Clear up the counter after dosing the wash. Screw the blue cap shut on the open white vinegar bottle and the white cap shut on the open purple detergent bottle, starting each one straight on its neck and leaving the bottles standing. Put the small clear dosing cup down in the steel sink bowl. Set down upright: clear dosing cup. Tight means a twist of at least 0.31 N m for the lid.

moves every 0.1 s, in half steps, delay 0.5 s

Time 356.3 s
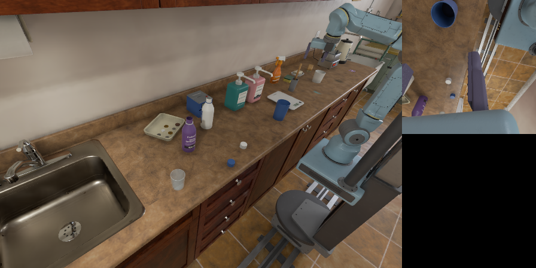C539 R658579505506599516591501459072e721551457

hold
B500502500
B500506500
B500512500
B500518500
B500524500
B500530500
B500536500
B500541500
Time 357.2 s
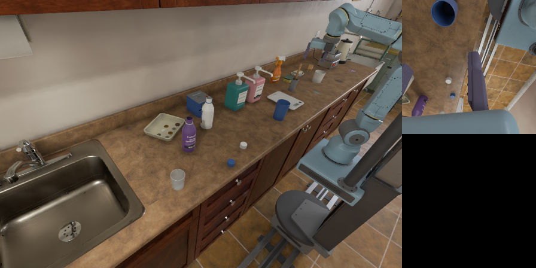C539 R656579503506599516591501459072e720551455

B500546500
B500551500
B500554500
B500558500
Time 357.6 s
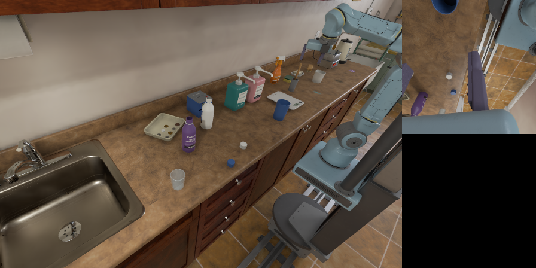C539 R648579497506599516591501459072e713551450

B500562500
B500565500
B500566500
B500569500
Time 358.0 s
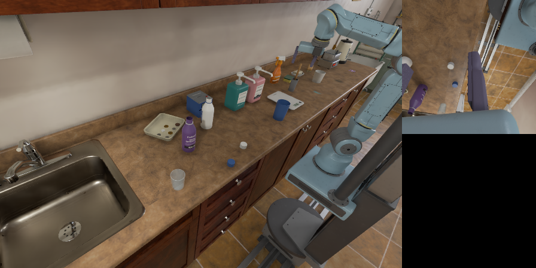C539 R633579483506599516591501459072e698551437

B500570500
B500572500
B500571500
B500570500
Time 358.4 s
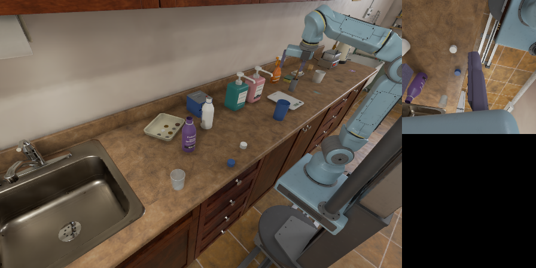C539 R609579463506599516591501459072e673551415

B500570499
B500569499
B500567500
B500565500
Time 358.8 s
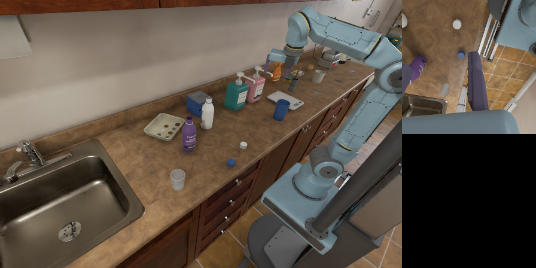C539 R586579443506599516591501459072e649551395

B500563500
B500560500
B500555500
B500552500
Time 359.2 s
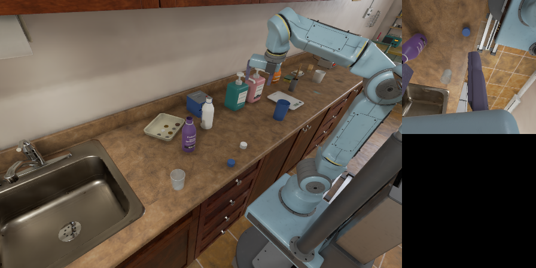C539 R563579423506599516591501458072e626551375

B500548500
B500543500
B500537500
B500532500
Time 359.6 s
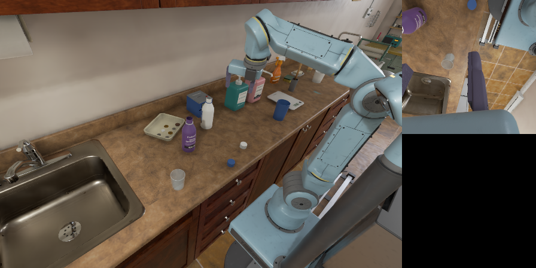C539 R543579406506599516591501458072e606551358

B500527500
B500521500
B500515500
B500509500
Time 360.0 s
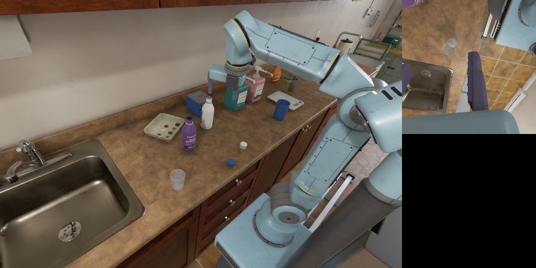C539 R530579395507599516591501458072e595551348

hold
hold
hold
hold
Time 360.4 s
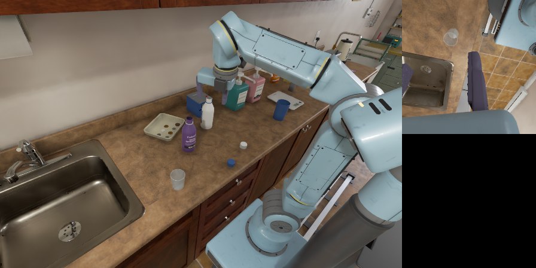C539 R521579388506599516591501458072e585551340

R500502502
R500506504
R499510506500500498500
R499514508500500496500
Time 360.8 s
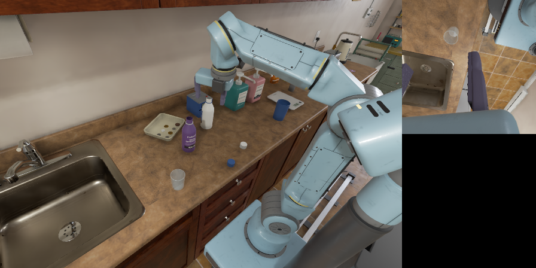C539 R521579387506599516591501458072e584551339

R499518512502500496500
R500520514e491500495
R500524516500498496500e489500493
R500528518500498496500e486498496
R500532522500500496500e488498501
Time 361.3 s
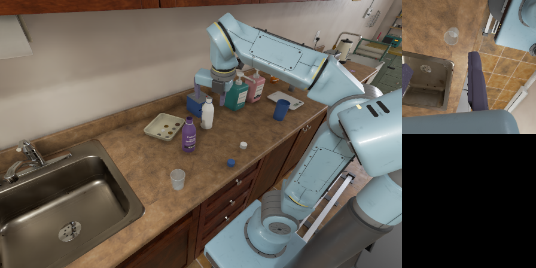C539 R521580388507598516591500458072e583551339

R502536522500500496500e486500500
R503538525500500496500e486500500
R505542525500500496500e486500502
R507546527500500496500e485500504
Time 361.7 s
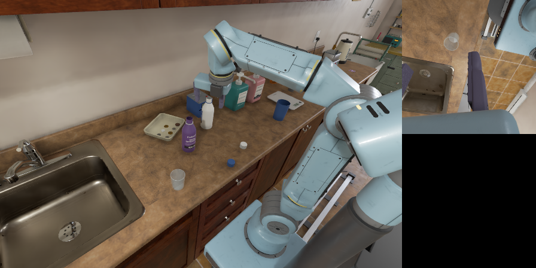C539 R521585391510598517591498459072e581551338

R507550529498500496500e483500506
R509552529498500496500e483500506
R513554528498500496500e485500508
R517556528498500498500e485500510
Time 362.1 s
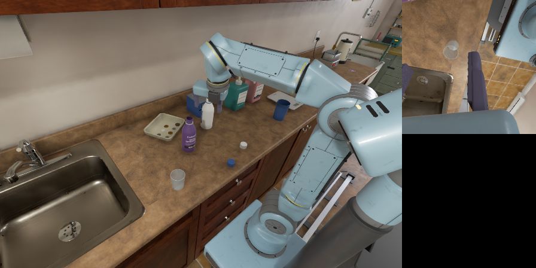C539 R521593397513598517591495459072e578551339

R517558528496500500500
R521560526496502500500
R521562525496502500500
R524560521496502502500
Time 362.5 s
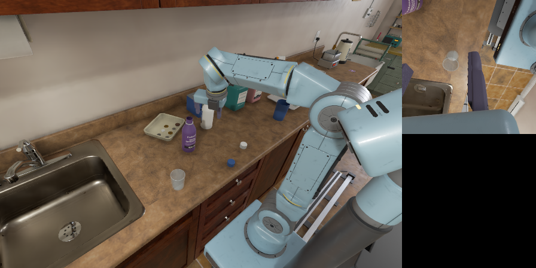C539 R522603402516597516591492459072e575551340

R526560519496504502500
R528560517496504502500
R528560515496504504500
R531558511495504506500
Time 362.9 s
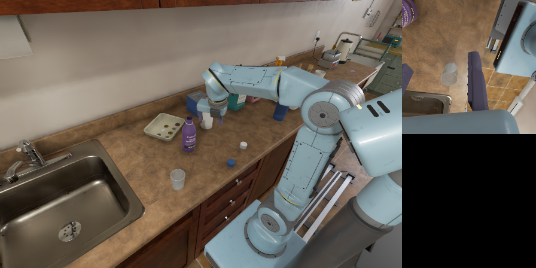C539 R526616408518597514591490459072e572551343

R531558509495506506500e502502522
R529556507495506506500e505502525
R536560504495508508500e509502527
R540568504495508509500e509504529
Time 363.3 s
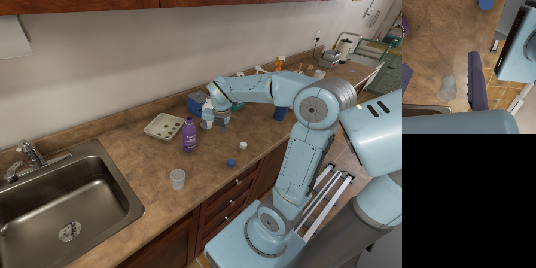C539 R532629412517598510590489457072e570551347

R540566500495510509500e511504529
R532550498497508508500e510504521
R525538497497506506500e508502515
R525536495497508506500e508504515
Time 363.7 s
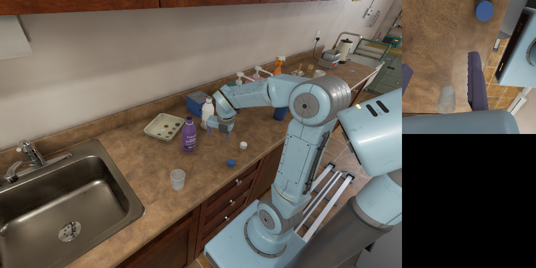C539 R537639414515599507589490455072e569552350

R523532494499508506500e511502513
R519528494499506506500
R517526494499504506500
R515524494499506506500
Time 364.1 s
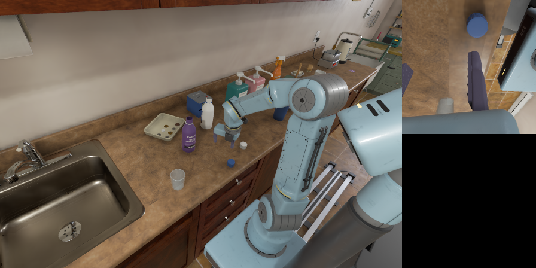C539 R545653414508600503586494449072e572553357

R515518494500506504500
R513516495500504504500e511502509
R509512495500502504500e513502508
R509510495500502502500
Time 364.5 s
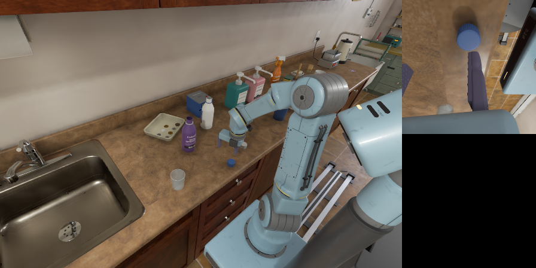C539 R549659413505600501584497445072e573553359

R504506496500502500500
R502504500500502500500
hold
hold
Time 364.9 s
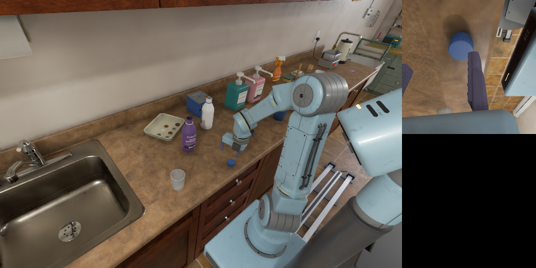C539 R552663412501600500582499443072e575553361

hold
R497508492500500502487
R496518483500500502475
R494534483
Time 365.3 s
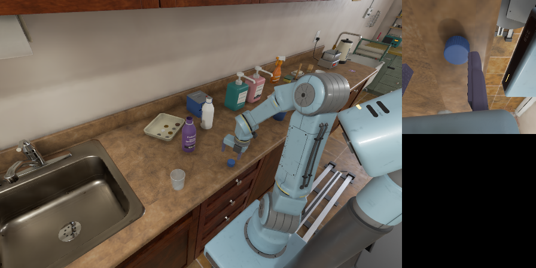C539 R553665411500600500581500441072e576554361

R491544489500500500479
R490538497
R492526501
R496514502
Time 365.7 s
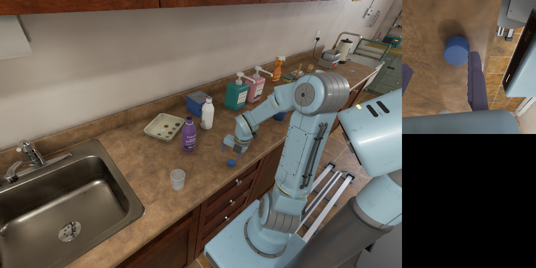C539 R553666411500600500581500441072e576554362

hold
hold
R500498500500500500460
R500500500500500500460
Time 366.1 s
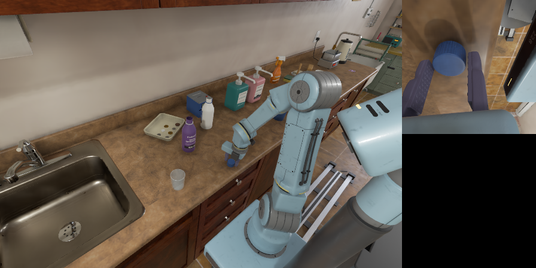C539 R551674409499600500581500441043e575556370

R500500500500500500460
R500500500498500500465
hold
R500500500500500500500
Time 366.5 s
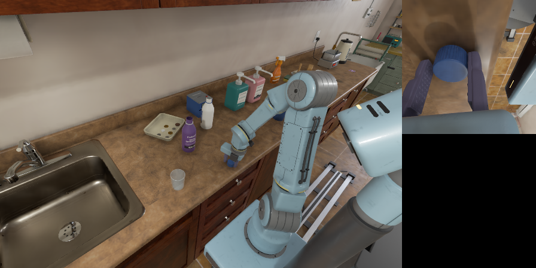C539 R551675409499600500581501441043e575556371

hold
hold
R500498502
R499488506
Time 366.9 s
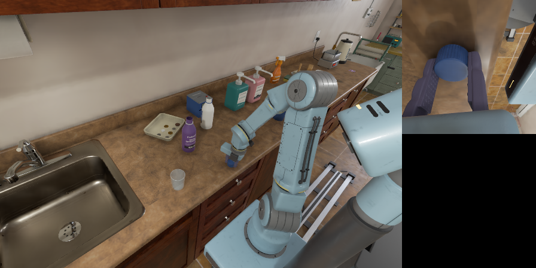C539 R551675409500600499581500441034e575556371

R496476514
R489460525500502500500
R484446536500504500500
R478434550500506500500
R473428559500506500500
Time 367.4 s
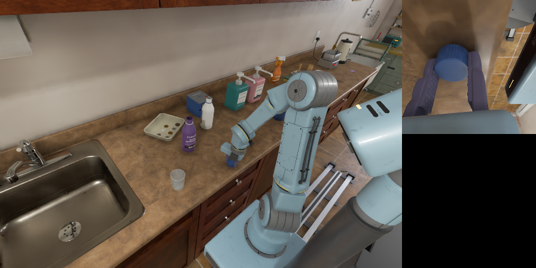C539 R551675409500600500581500441034e575556371

R468428567500506500500
R468430569500506500500
R470434571500506500500
R468434573500506500500
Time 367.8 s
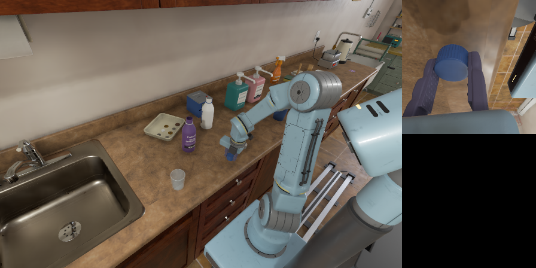C539 R548665415500600500580500439034e575555366

R468438575500506500500
R467440577500506500500
R469442577500508500500
R469444577500508500500
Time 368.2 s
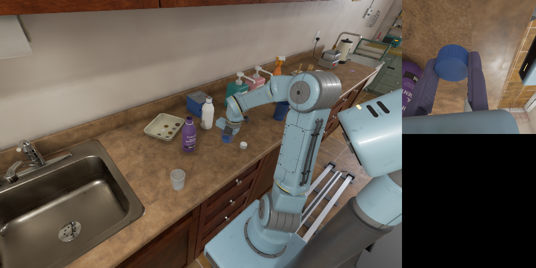C539 R542649430499600500577500436034e575556370

R469446581500508500500
R468448585500508500500
R468454585500510498500
R471462583500510498500
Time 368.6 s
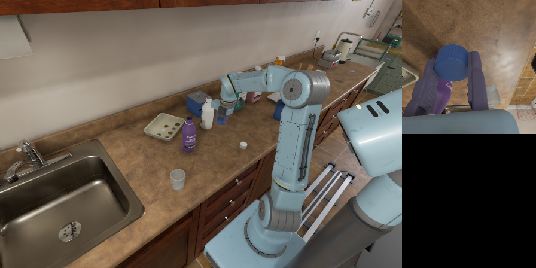C539 R535635446499600500573500432034e573560380

R473478578500510500500
R476494568502510500500
R485510547502508500500
R493522523500504500500
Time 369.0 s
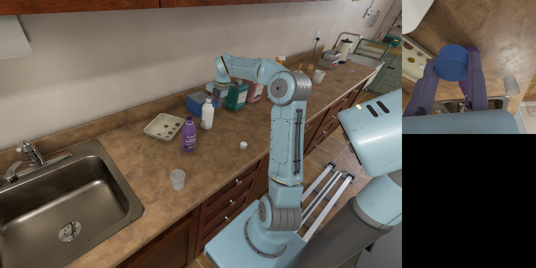C539 R528623463499600499569500427034e567568395

R499520508500502500500
R500514502
R500510500
R500508500
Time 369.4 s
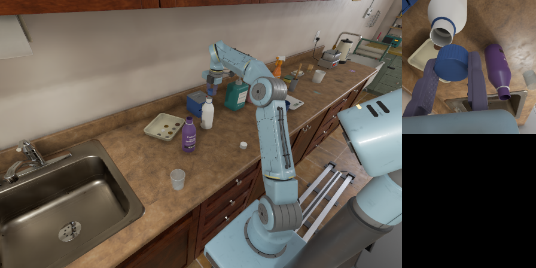C539 R523619478499600500564500423034e561578406

R500506500
hold
R500502500
hold
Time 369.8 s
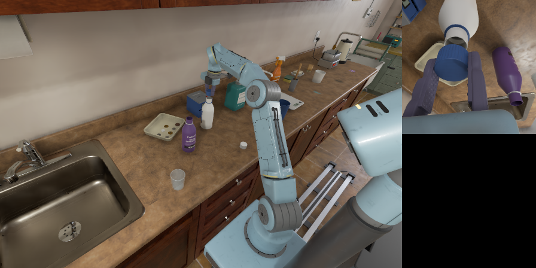C539 R522623481500600500562500421034e559581409

hold
hold
R500502500
R500504498
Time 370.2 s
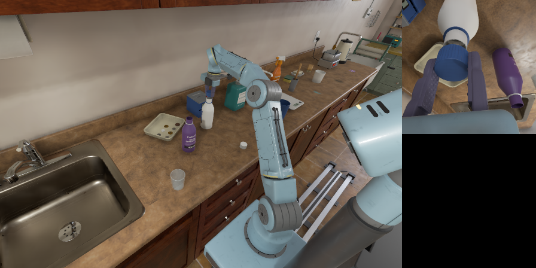C539 R523624481500600500562500421034e560581409

R500506498
R500506500
R500506502
R500506500
R500506498
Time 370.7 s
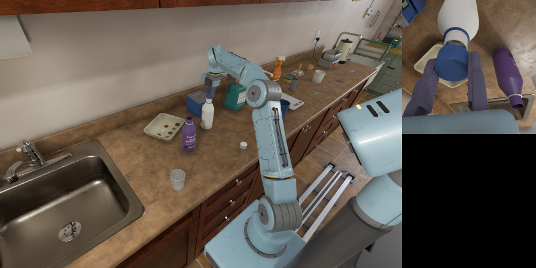C539 R522625481500600500562500421034e560581409

R500506500
R500508500
R500510500
R500508500
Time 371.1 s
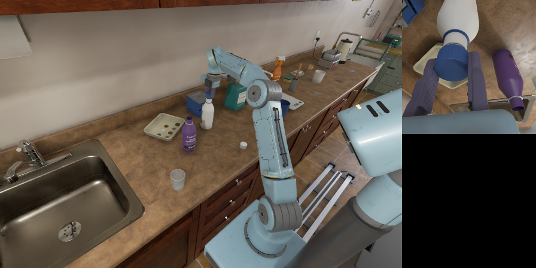C539 R522626481500600500562500421034e560581409

R500508500
R500506500
hold
hold
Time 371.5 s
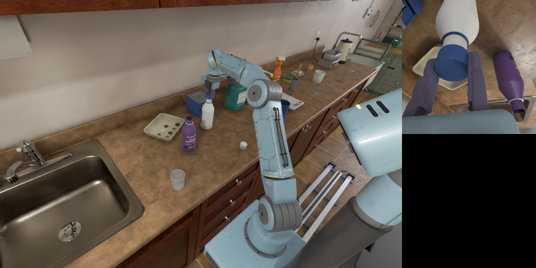C539 R522628481500600500562500421034e560580409

R500508502500500498500
R500514502
R500516500
R502514500500502500500
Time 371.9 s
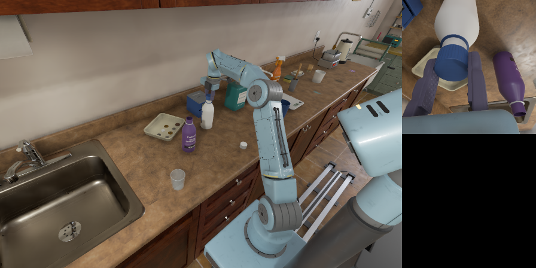C539 R522629481500600500562500421034e561580409

R498512500498514500500e505506507
R496512500498530498500
R492514497498552498500
R490514497498570498500
R486514498498588498500
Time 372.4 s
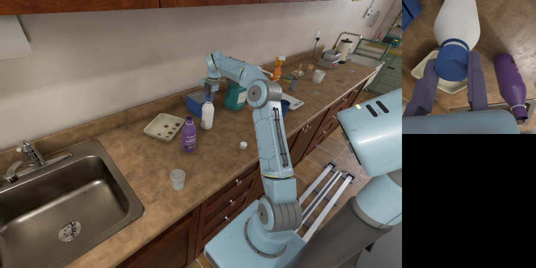C539 R522631481501600500562500421034e561581409

R484514500496596498500
R484514502496600498500
R485514506496604498500
R485514508498604498500
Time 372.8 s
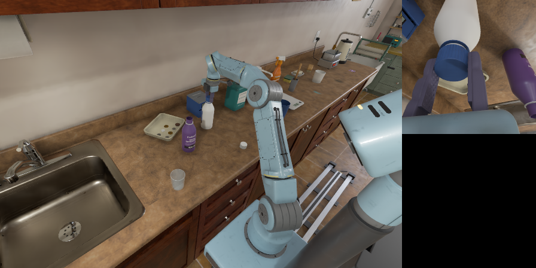C539 R522632480500600500543500410034e561581409

R487514509498604500500
R489514511498602500500
R490514515496602500500
R492514515496604500500
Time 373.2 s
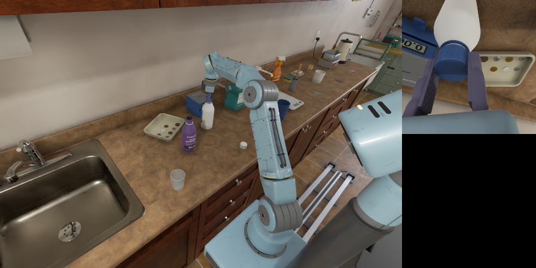C539 R519632480500600500477500403034e556581408

R496514516498602500500
R500514516498602500500
R500514516498602502500
R504516515498602502500
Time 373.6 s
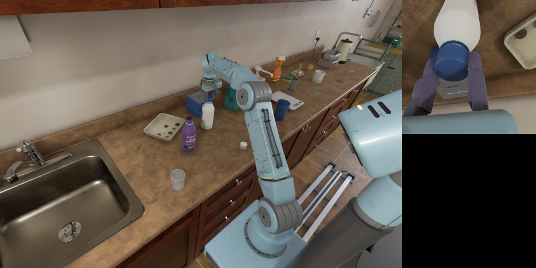C539 R516632483500600501411501454034e549584409

R507518513498602500500
R507522513498604500500e495512508
R509526511500602500500e498506504
R511530507500602500500e492504499
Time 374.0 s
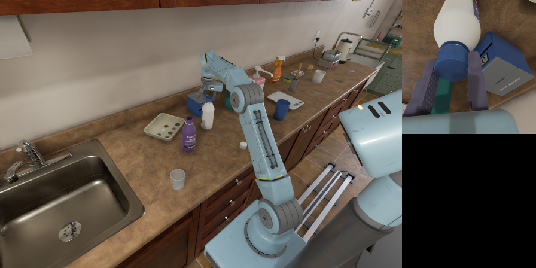C539 R516632486501600501404500529034e545587410

R509534507500602500500
R510538503500598498500
R508540503500588498500
R506544501500572498500
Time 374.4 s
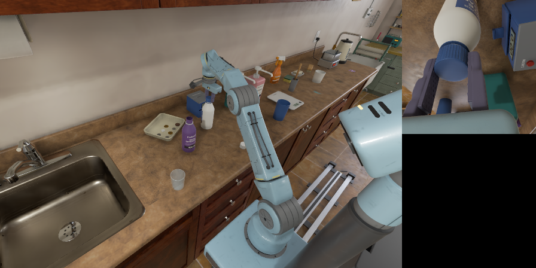C539 R518632488501600501442500581034e543589411

R504544502500558496500
R500546502500540496500
R498546504500524496500
hold
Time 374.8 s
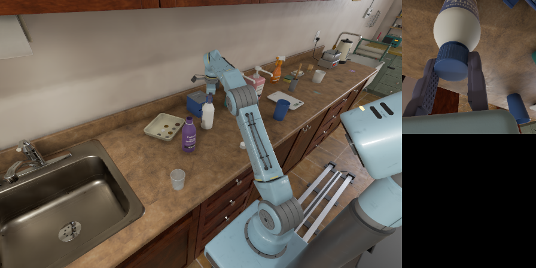C539 R521632488501600500512499599034e542589410

R495546506500504496500
hold
hold
R499548506499516494500
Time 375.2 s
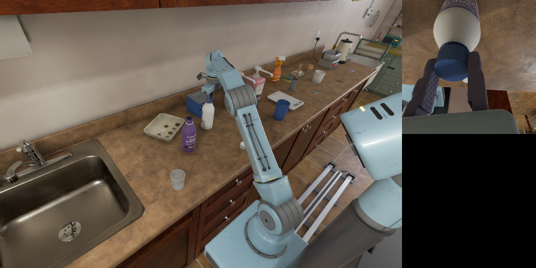C539 R523632487500600500555500584034e540588409

R502550504499532494500
R504552504499540494500
R502552504499540492500
R502554504499534492500
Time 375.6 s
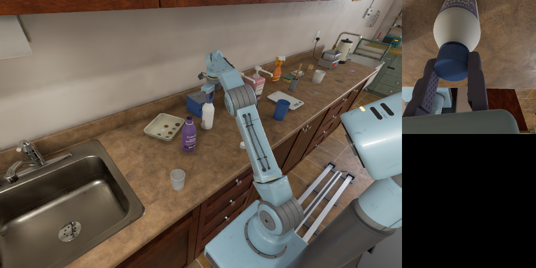C539 R523632487500600500557500582034e540588409

R502554504499530492500
R502554504499526492500
R502554504499524492500
R499554506497520492500
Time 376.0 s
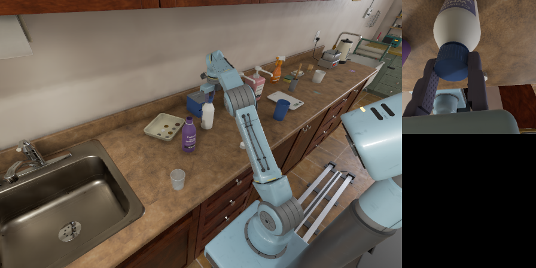C539 R524632487500600500574500567034e539588408

R499554506497514492500
hold
hold
R500540504499502494500
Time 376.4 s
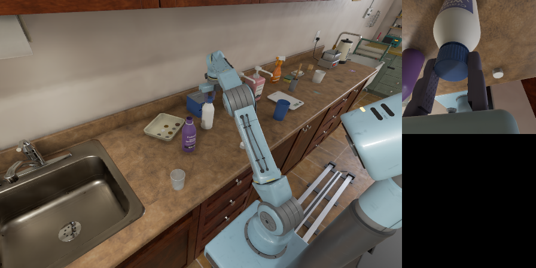C539 R524632486500600500585500553034e538587407

R500528504498502496500
R500514502500500498500
R500504500500500498514
R500500500500500500500
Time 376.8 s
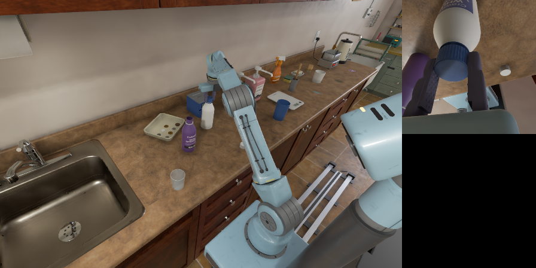C539 R524632486500600500589500545034e538587407

hold
hold
R500500500
R504492502
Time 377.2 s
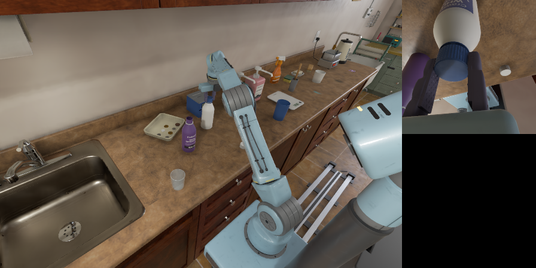C539 R524632486500600500589500545034e538587406

R508482503500498500508
R514468500500492500500
R519464490500480500508
R533488473500456500500
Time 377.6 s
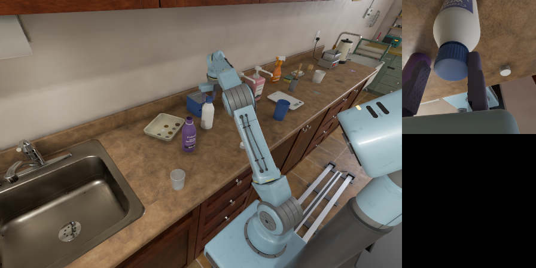C539 R524632486500600500589500545048e538586406

R547520459500432500503
R554540448500418500500
R557548444500410500500
R555554442498406500500
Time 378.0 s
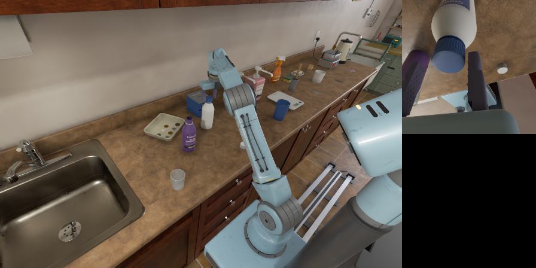C539 R526628486500600500588500548056e539586406

R553558439498404500505
R549560437500406500500
R549560437500406500505
R547562435498404500500
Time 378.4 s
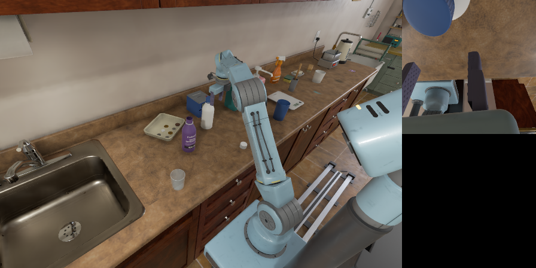C539 R535630478500600500558500581062e545575397

R548566433498402500500
R543562438498412500500
R538556446498426500500e535490492
R526546461500446500500
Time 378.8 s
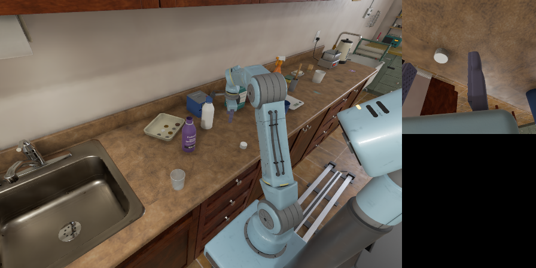C539 R547643465500600501491499600067e555566388

R517532478500468500500
R507520489498486500500
R502508496498496500500
hold
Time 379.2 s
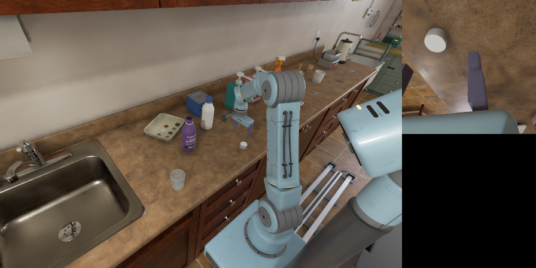C539 R557656451500600500429500570072e563562383

hold
R504512502500500500486
R508524505502500500475
R511538505
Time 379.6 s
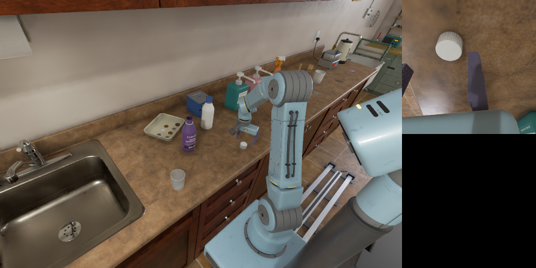C539 R561664445500600500412500547072e567561383

R512546501500500500485
R510540499
R506526497500500500460
R504512496500500500460
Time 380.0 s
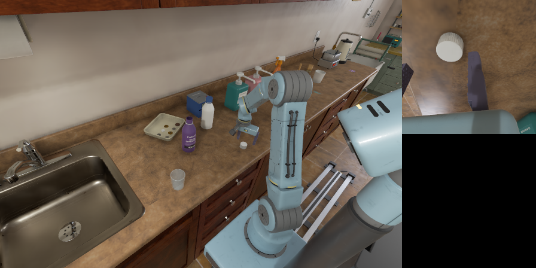C539 R561666445500600500412500547064e567562385

R502504500500500500463
hold
hold
hold
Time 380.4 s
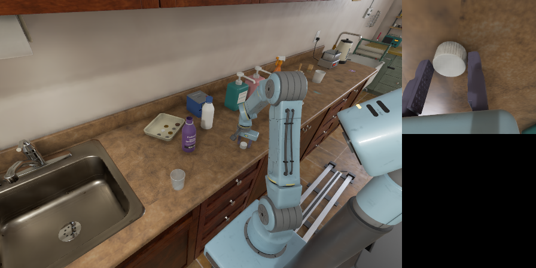C539 R563673446500600500412500547043e567564389

R500502500
R498492500500488500500
R494478499500474500500
R486458496500454500500
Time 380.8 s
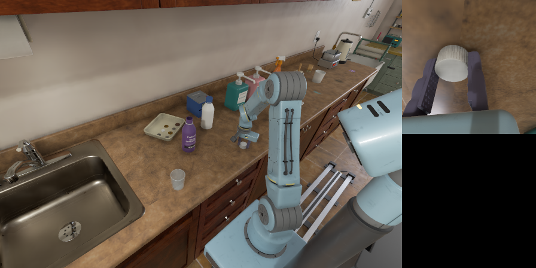C539 R564675446500600500412500547034e567565390

R475444493500436500500
R463432488500420500500
R453426485500410500500
R446426482500404502500
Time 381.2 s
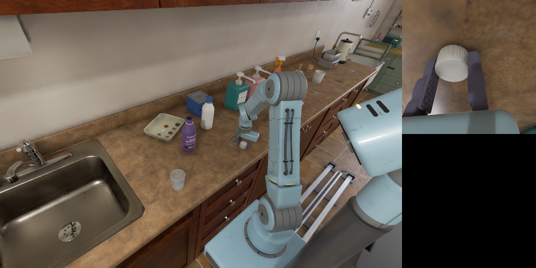C539 R563673445500600500408500538034e568564388

R442430481500402502500
R440432481500404500500
R437432483500404500500
R434436483500404500500
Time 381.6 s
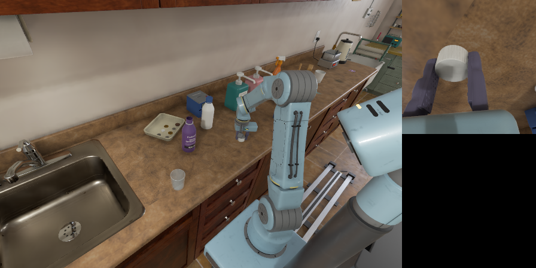C539 R557661444501600500400501491034e569561382

R433440485498402500500
R431444486498404500500
R429444488500404502500
R427448490500404502500
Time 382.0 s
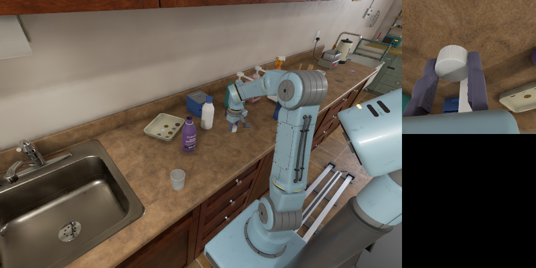C539 R543643439500600501438501422034e570556371

R424452492500404502500
R420460495498404500500
R420466495500406500500
R424478498500416502500
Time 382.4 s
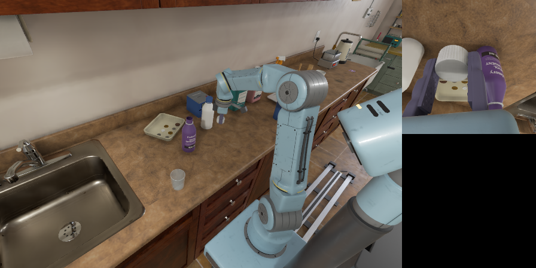C539 R528630436500600500506500400034e568556369

R434490497500428502500
R456506499500452500500
R478516500500472500500
R492516501
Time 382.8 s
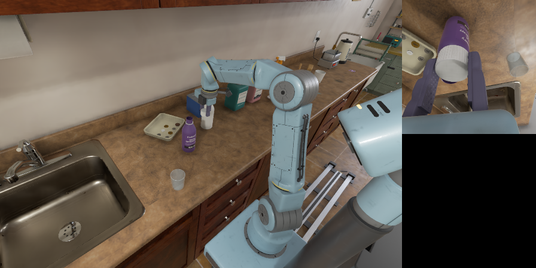C539 R511621435501600500570500428034e564558374

R498514502
R500510500500500500500
R502508500
hold
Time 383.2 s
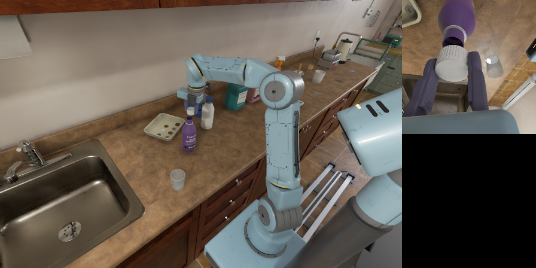C539 R501621434500600500591500459034e560561379

R500504500e505502507
hold
hold
hold
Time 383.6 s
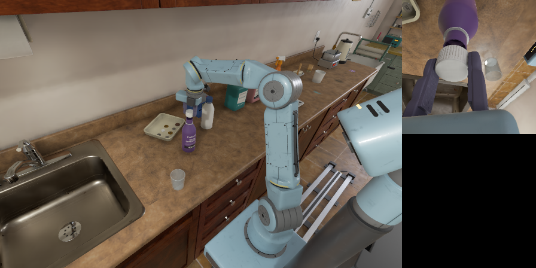C539 R500624434500600500593500462034e560561380

hold
hold
R500502500
R498504500
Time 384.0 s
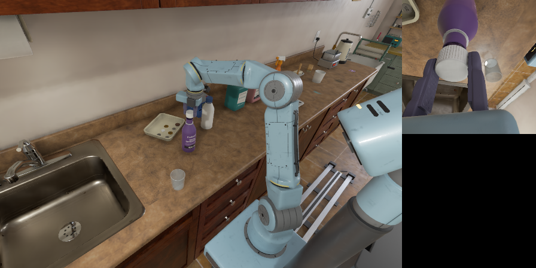C539 R500624434500600500592500462034e561561381

R498506500
R498506500
R500506500
R500506500
R500508500
R500508500
R500508500
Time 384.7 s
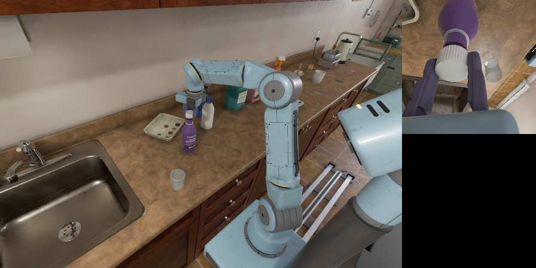C539 R500625434500600500592500462034e560562382

R500508500
R500508500
R500508500
R500506500
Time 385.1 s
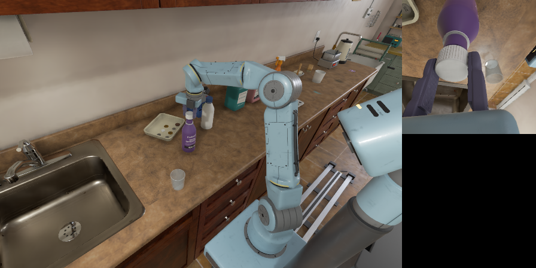C539 R500627434500600500592500462034e560562382

hold
hold
hold
R500506500
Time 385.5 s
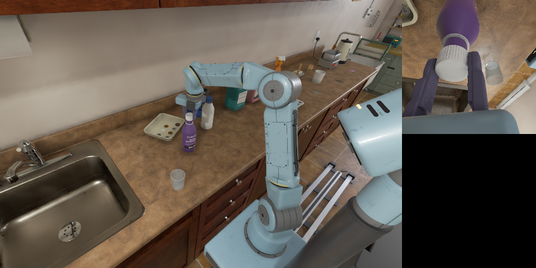C539 R500628434500600500592500462034e560562382

R500512500
R500516502
R500514500498502500500
R498510498498514500500
R498510496498530500500
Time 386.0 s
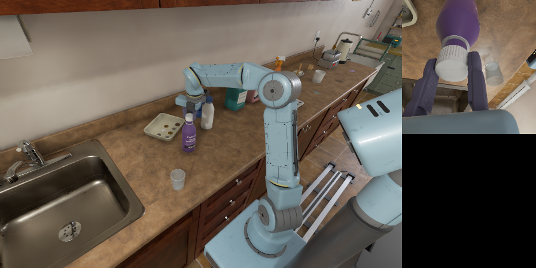C539 R500629434500600500592500462034e560562382

R495510493498552500500
R493510491498572500500
R491510491496586498500
R489510493496596500500
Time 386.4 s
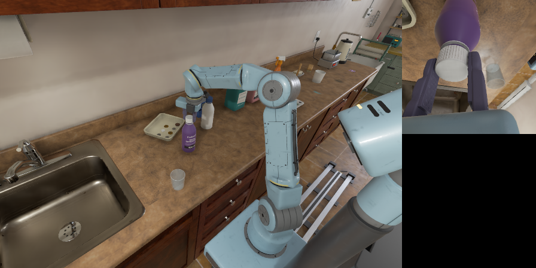C539 R500631434500600500592500460034e560562383

R487510494498602500500
R484512496498604498500
R484512498496604498500
R486512502498604500500
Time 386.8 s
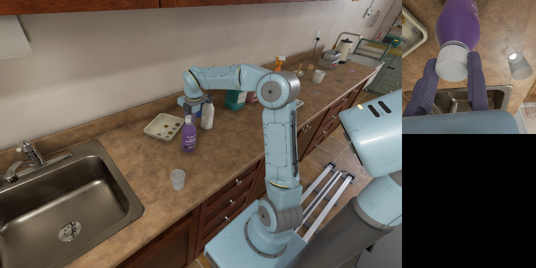C539 R499632433500600501567500426034e558562381

R485512504498604500500
R487512509498604500500
R489512511498602500500
R491512513498602500500
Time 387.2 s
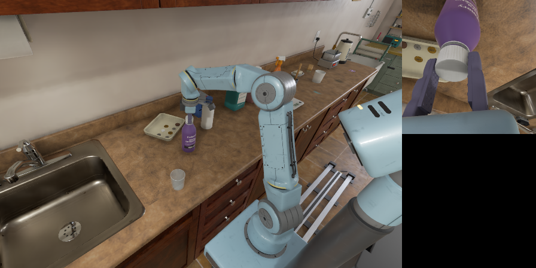C539 R495632432500600500489500401034e553562378

R492512513498604500500
R494512515498604500500
R498514516498604500500
R500516516498602500500
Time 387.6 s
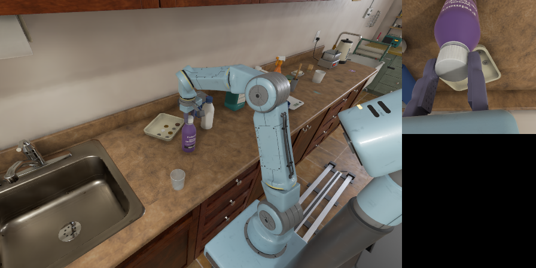C539 R493632433500600500424500435034e549562377

R502518514498602500500e489506505
R504522515500604500500
R509526513500604500500
R509528511500600500500
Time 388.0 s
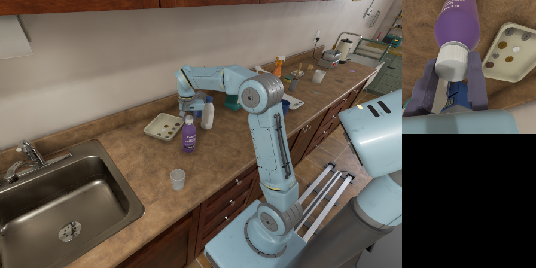C539 R491632436500600500400500497034e545563377

R511532509500596498500
R509534507500588498500
R508536505500574498500
R506538503500558498500
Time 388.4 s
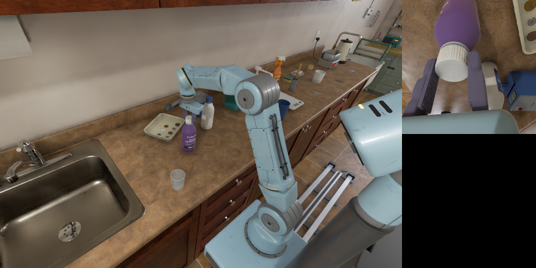C539 R493632439500600501432499573034e542564377

R504538502500540496500
R502538502500526496500
hold
hold
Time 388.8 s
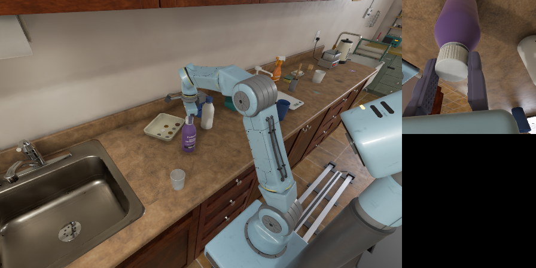C539 R495632440500600500489500599034e540564375

hold
R500540502502518496500
R504542500502534496500
R504544500502542496500
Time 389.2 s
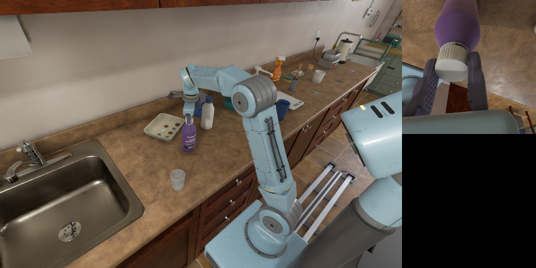C539 R496632440500600500509500600034e539564374

R504546500503542494500
R504548500503536494500
R502548500503532494500
R502548500503528494500
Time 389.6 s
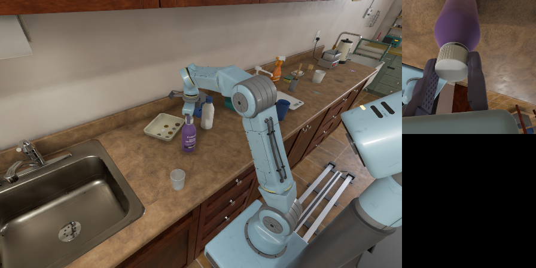C539 R496632440500600501517499598034e539564374

R502548502503524494500
R502548502503520494500
R500548502503514494500
hold
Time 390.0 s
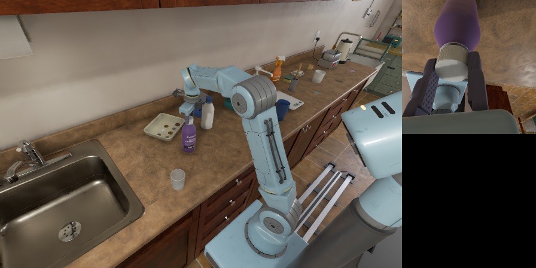C539 R498632440500600501543499590034e539564372

hold
R500536502501504494500
R500524502500502496500
R500512502500500498500
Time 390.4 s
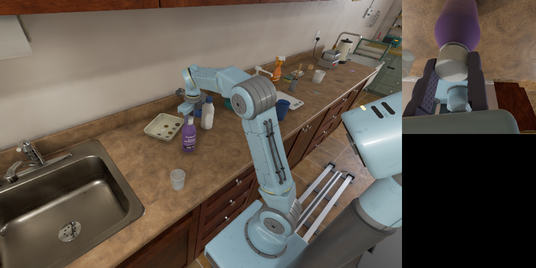C539 R498632439499600501557499582034e538564371

R500502500498498500514
R500500500
hold
hold
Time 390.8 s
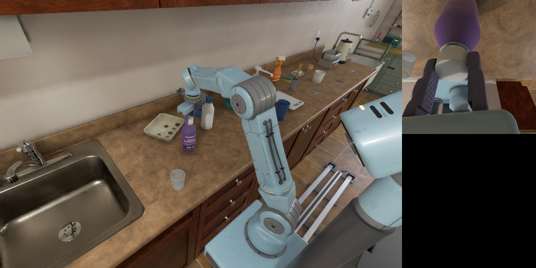C539 R498632439500600501558500582034e538564371

R500500500
R502494502
R503486506500500500508
R505474507
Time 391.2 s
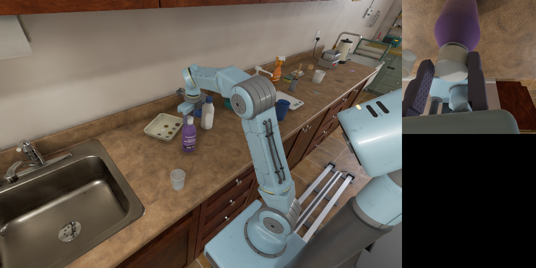C539 R498632439500600500557500582048e538564371

R504466500500498502507
R501468472499488512500
R499478439498476522503
R497496415499468528500
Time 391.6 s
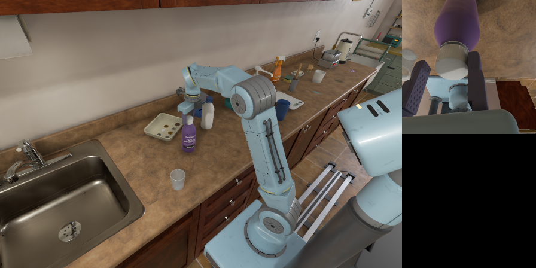C539 R498630440500600500557500582051e539564371

R494518405500464532503
R492534405502462534500
R490540406504462535508
R488546408506464535500
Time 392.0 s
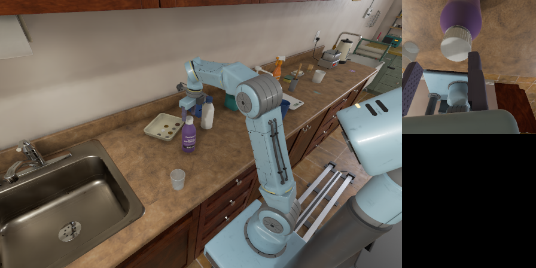C539 R499625436494600499552504586060e542562369

R486548412506466535500
R485552418508468535500
R482552426510470533500
R485548440511476527500
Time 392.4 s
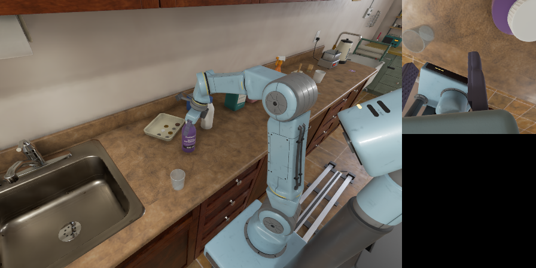C539 R497629416471596496524512596066e556555358

R487542456510482521500
R489532473506488515500
R491522487503492508500
R494512495
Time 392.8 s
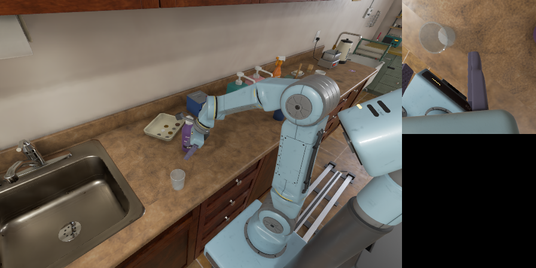C539 R494640398449586491497508600072e564552351

hold
R500500498500500502500
hold
hold
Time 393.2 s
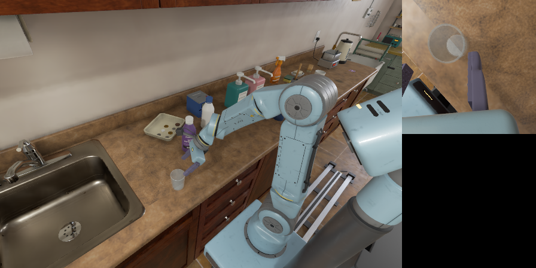C539 R491648389439578490484500599072e563552351

hold
hold
R498500500
hold
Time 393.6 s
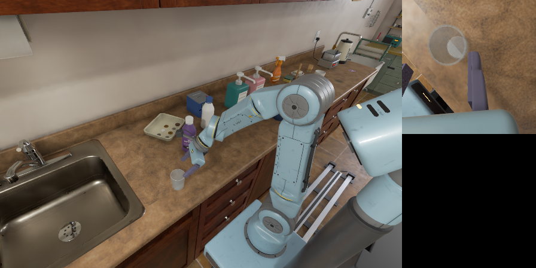C539 R491649389438578490483500599072e562553352

R498500500
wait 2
R496512500
R492526499
R484546498
R480560496
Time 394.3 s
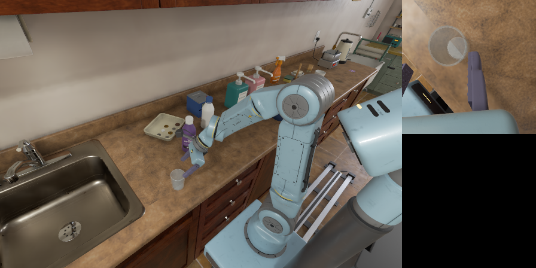C539 R491649389438578490483500599072e562553352

R479560494
R481550492
R483534490
R489522491
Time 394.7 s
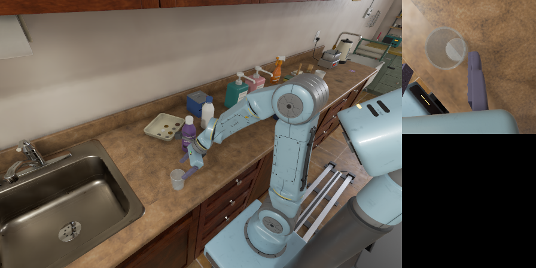C539 R489653389438578490483500599072e560553353

R495510493
hold
hold
R500500500500500500483
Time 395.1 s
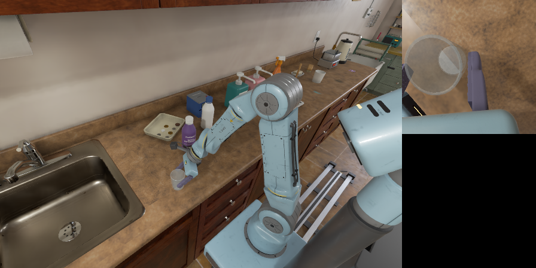C539 R485664387438578490483500599072e550557361

R500500500
hold
hold
R500500500500500500497
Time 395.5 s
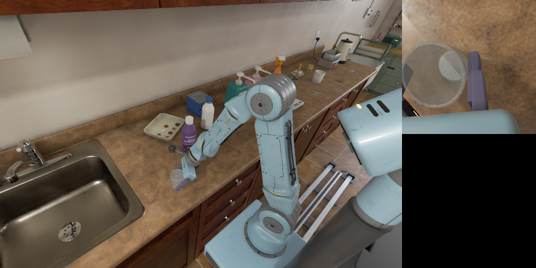C539 R484666386438578490483500599072e547558362

hold
hold
R498486498
R494472497500498500500
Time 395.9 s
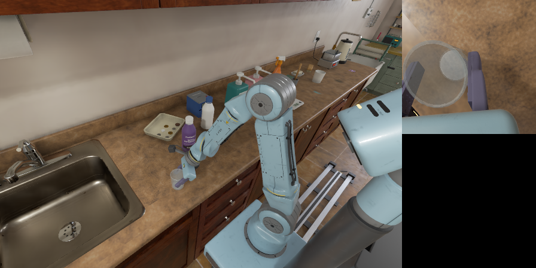C539 R484666386438578490483500599056e547558362

R479458490
R460452483500498498500
R435456471500496498500
R418466463500496500500
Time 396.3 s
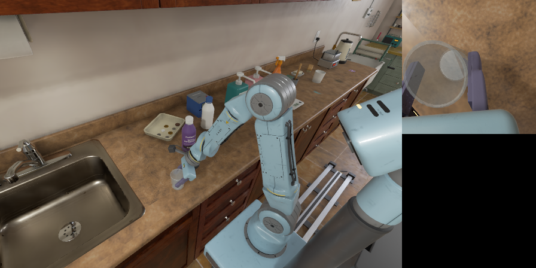C539 R484666386438578490483500599056e547558362

R406480457500496500500
R402488455500496500500
R402500455
R402510455500496500500
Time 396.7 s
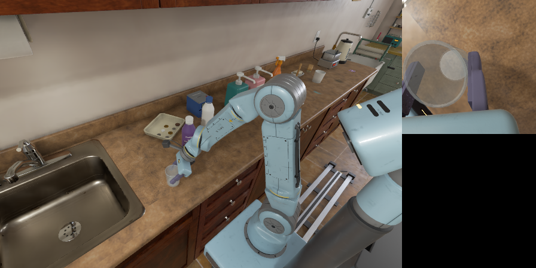C539 R477657384439578489482500598056e551556357

R404516455
R406522455500496502500
R407526453500496502500
R408530456498496500500
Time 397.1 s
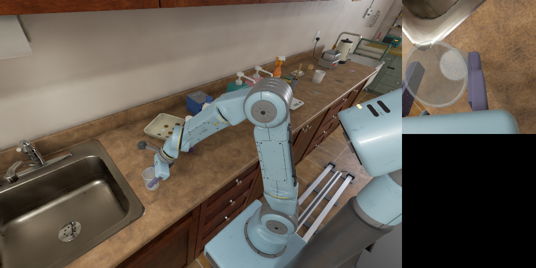C539 R457653374439578487479500598056e543558355

R408536458500496500500
R408542458500496500500
R412544458500496500500
R414546458500496502500
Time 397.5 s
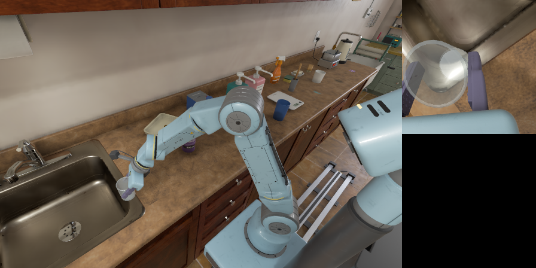C539 R436657365439578485476500597056e528564353

R416552460500496502500
R418556463500496500500
R420562463500496500500
R422566463500496502500
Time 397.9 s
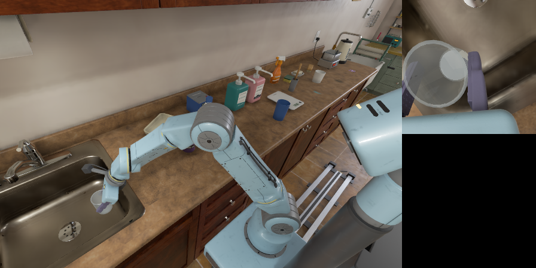C539 R414666354440578483473500596056e508578348

R425570466500496502500
R429574468500496500500
R439578473500496500500
R448580478
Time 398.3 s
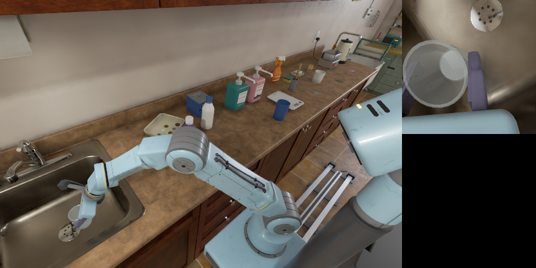C539 R398676346441578481470500595056e497589343

R463568486500498502500
R477554491
R486538498
R494528499
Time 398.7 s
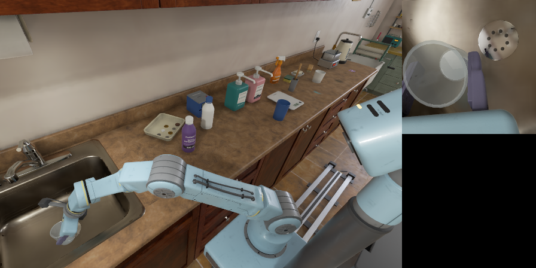C539 R380693338441578479467500594056e481615337

R498514502
hold
hold
hold
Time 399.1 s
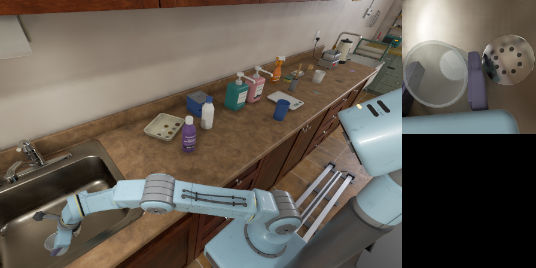C539 R374705335441578479466500594056e477629336

hold
R500504500
R500508500
R500512500
R500512500
R500512500
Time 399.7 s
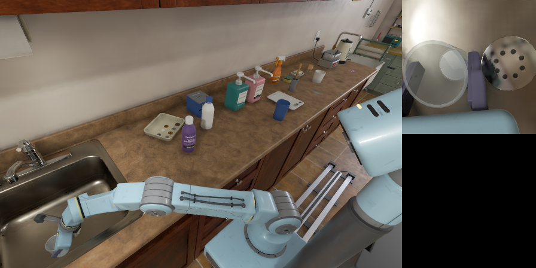C539 R374707335441578479466500594056e477631336

R500510500
R500510498
R500510498
R500500500
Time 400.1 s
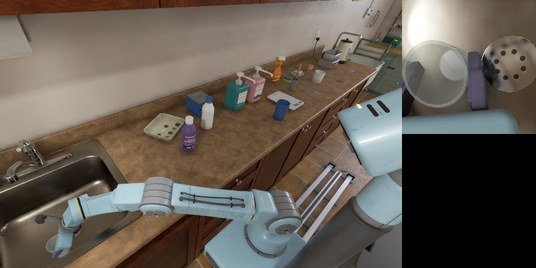C539 R374709335441578479466500594056e476632336

hold
hold
hold
hold
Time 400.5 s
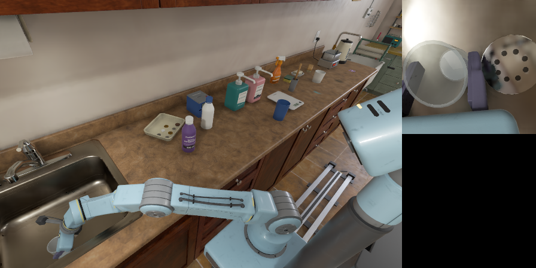C539 R374711335441578479466500594056e476634336

hold
R500500498500500500516
hold
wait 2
R500498502
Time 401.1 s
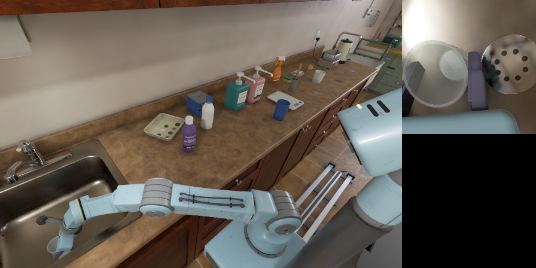C539 R374711335441578479466500594056e476634336

R502490504
R505480509
R513462511
R521446514
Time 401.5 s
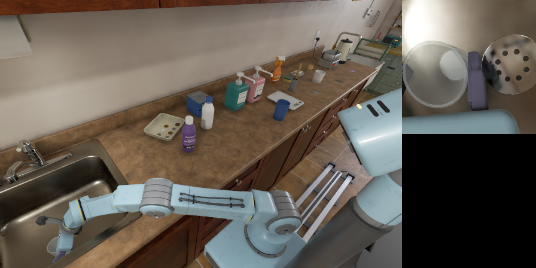C539 R374711335441578479466500594072e476634336

R530424515
R538412516
R546404517
R546406517
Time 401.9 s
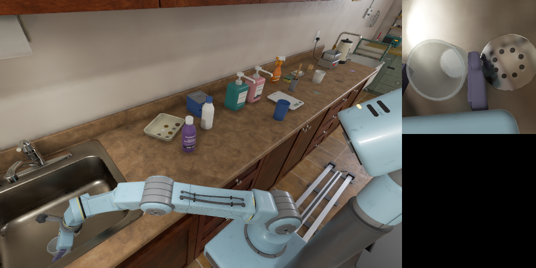C539 R375707336441578479466500594072e477631337

R542414517
R537428514
R527450511
R517466506
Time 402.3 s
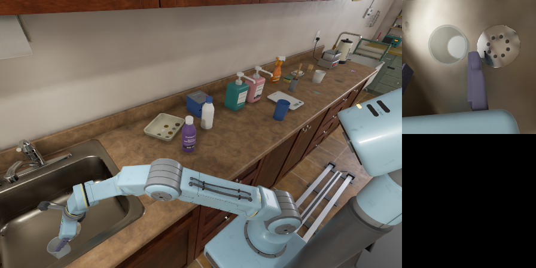C539 R383688340441578479466500594072e484609339

R508486503
R502496500
hold
hold
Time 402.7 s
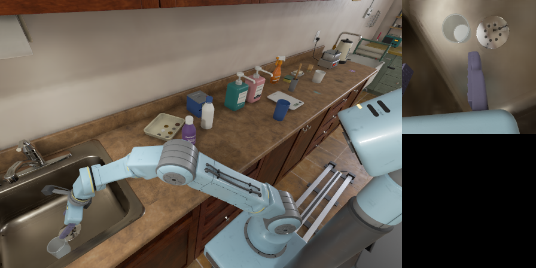C539 R391673343441578479466500594072e491597339

hold
hold
hold
R502500502
hold
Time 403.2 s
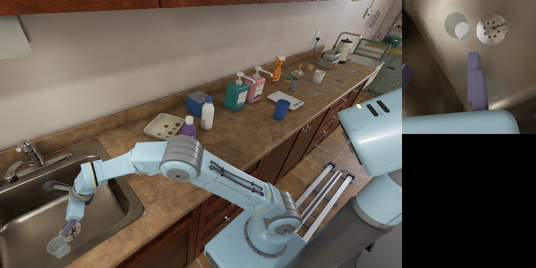C539 R393670343441578479466500594072e493593339

hold
hold
hold
hold
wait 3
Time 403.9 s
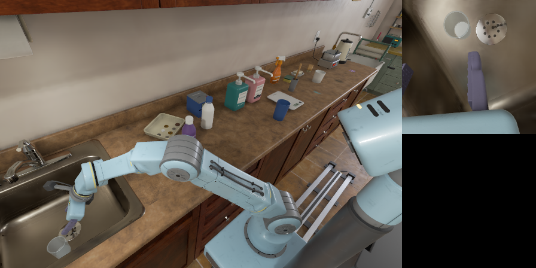C539 R393670344441578479466500594072e494593340

hold
hold
hold
hold
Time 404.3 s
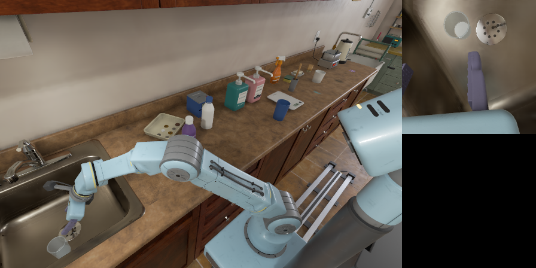C539 R393670344441578479466500594072e494593340

hold
hold
hold
hold
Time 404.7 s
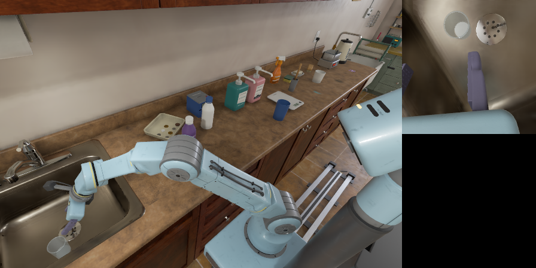C539 R393670344441578479466500594072e494593340

done
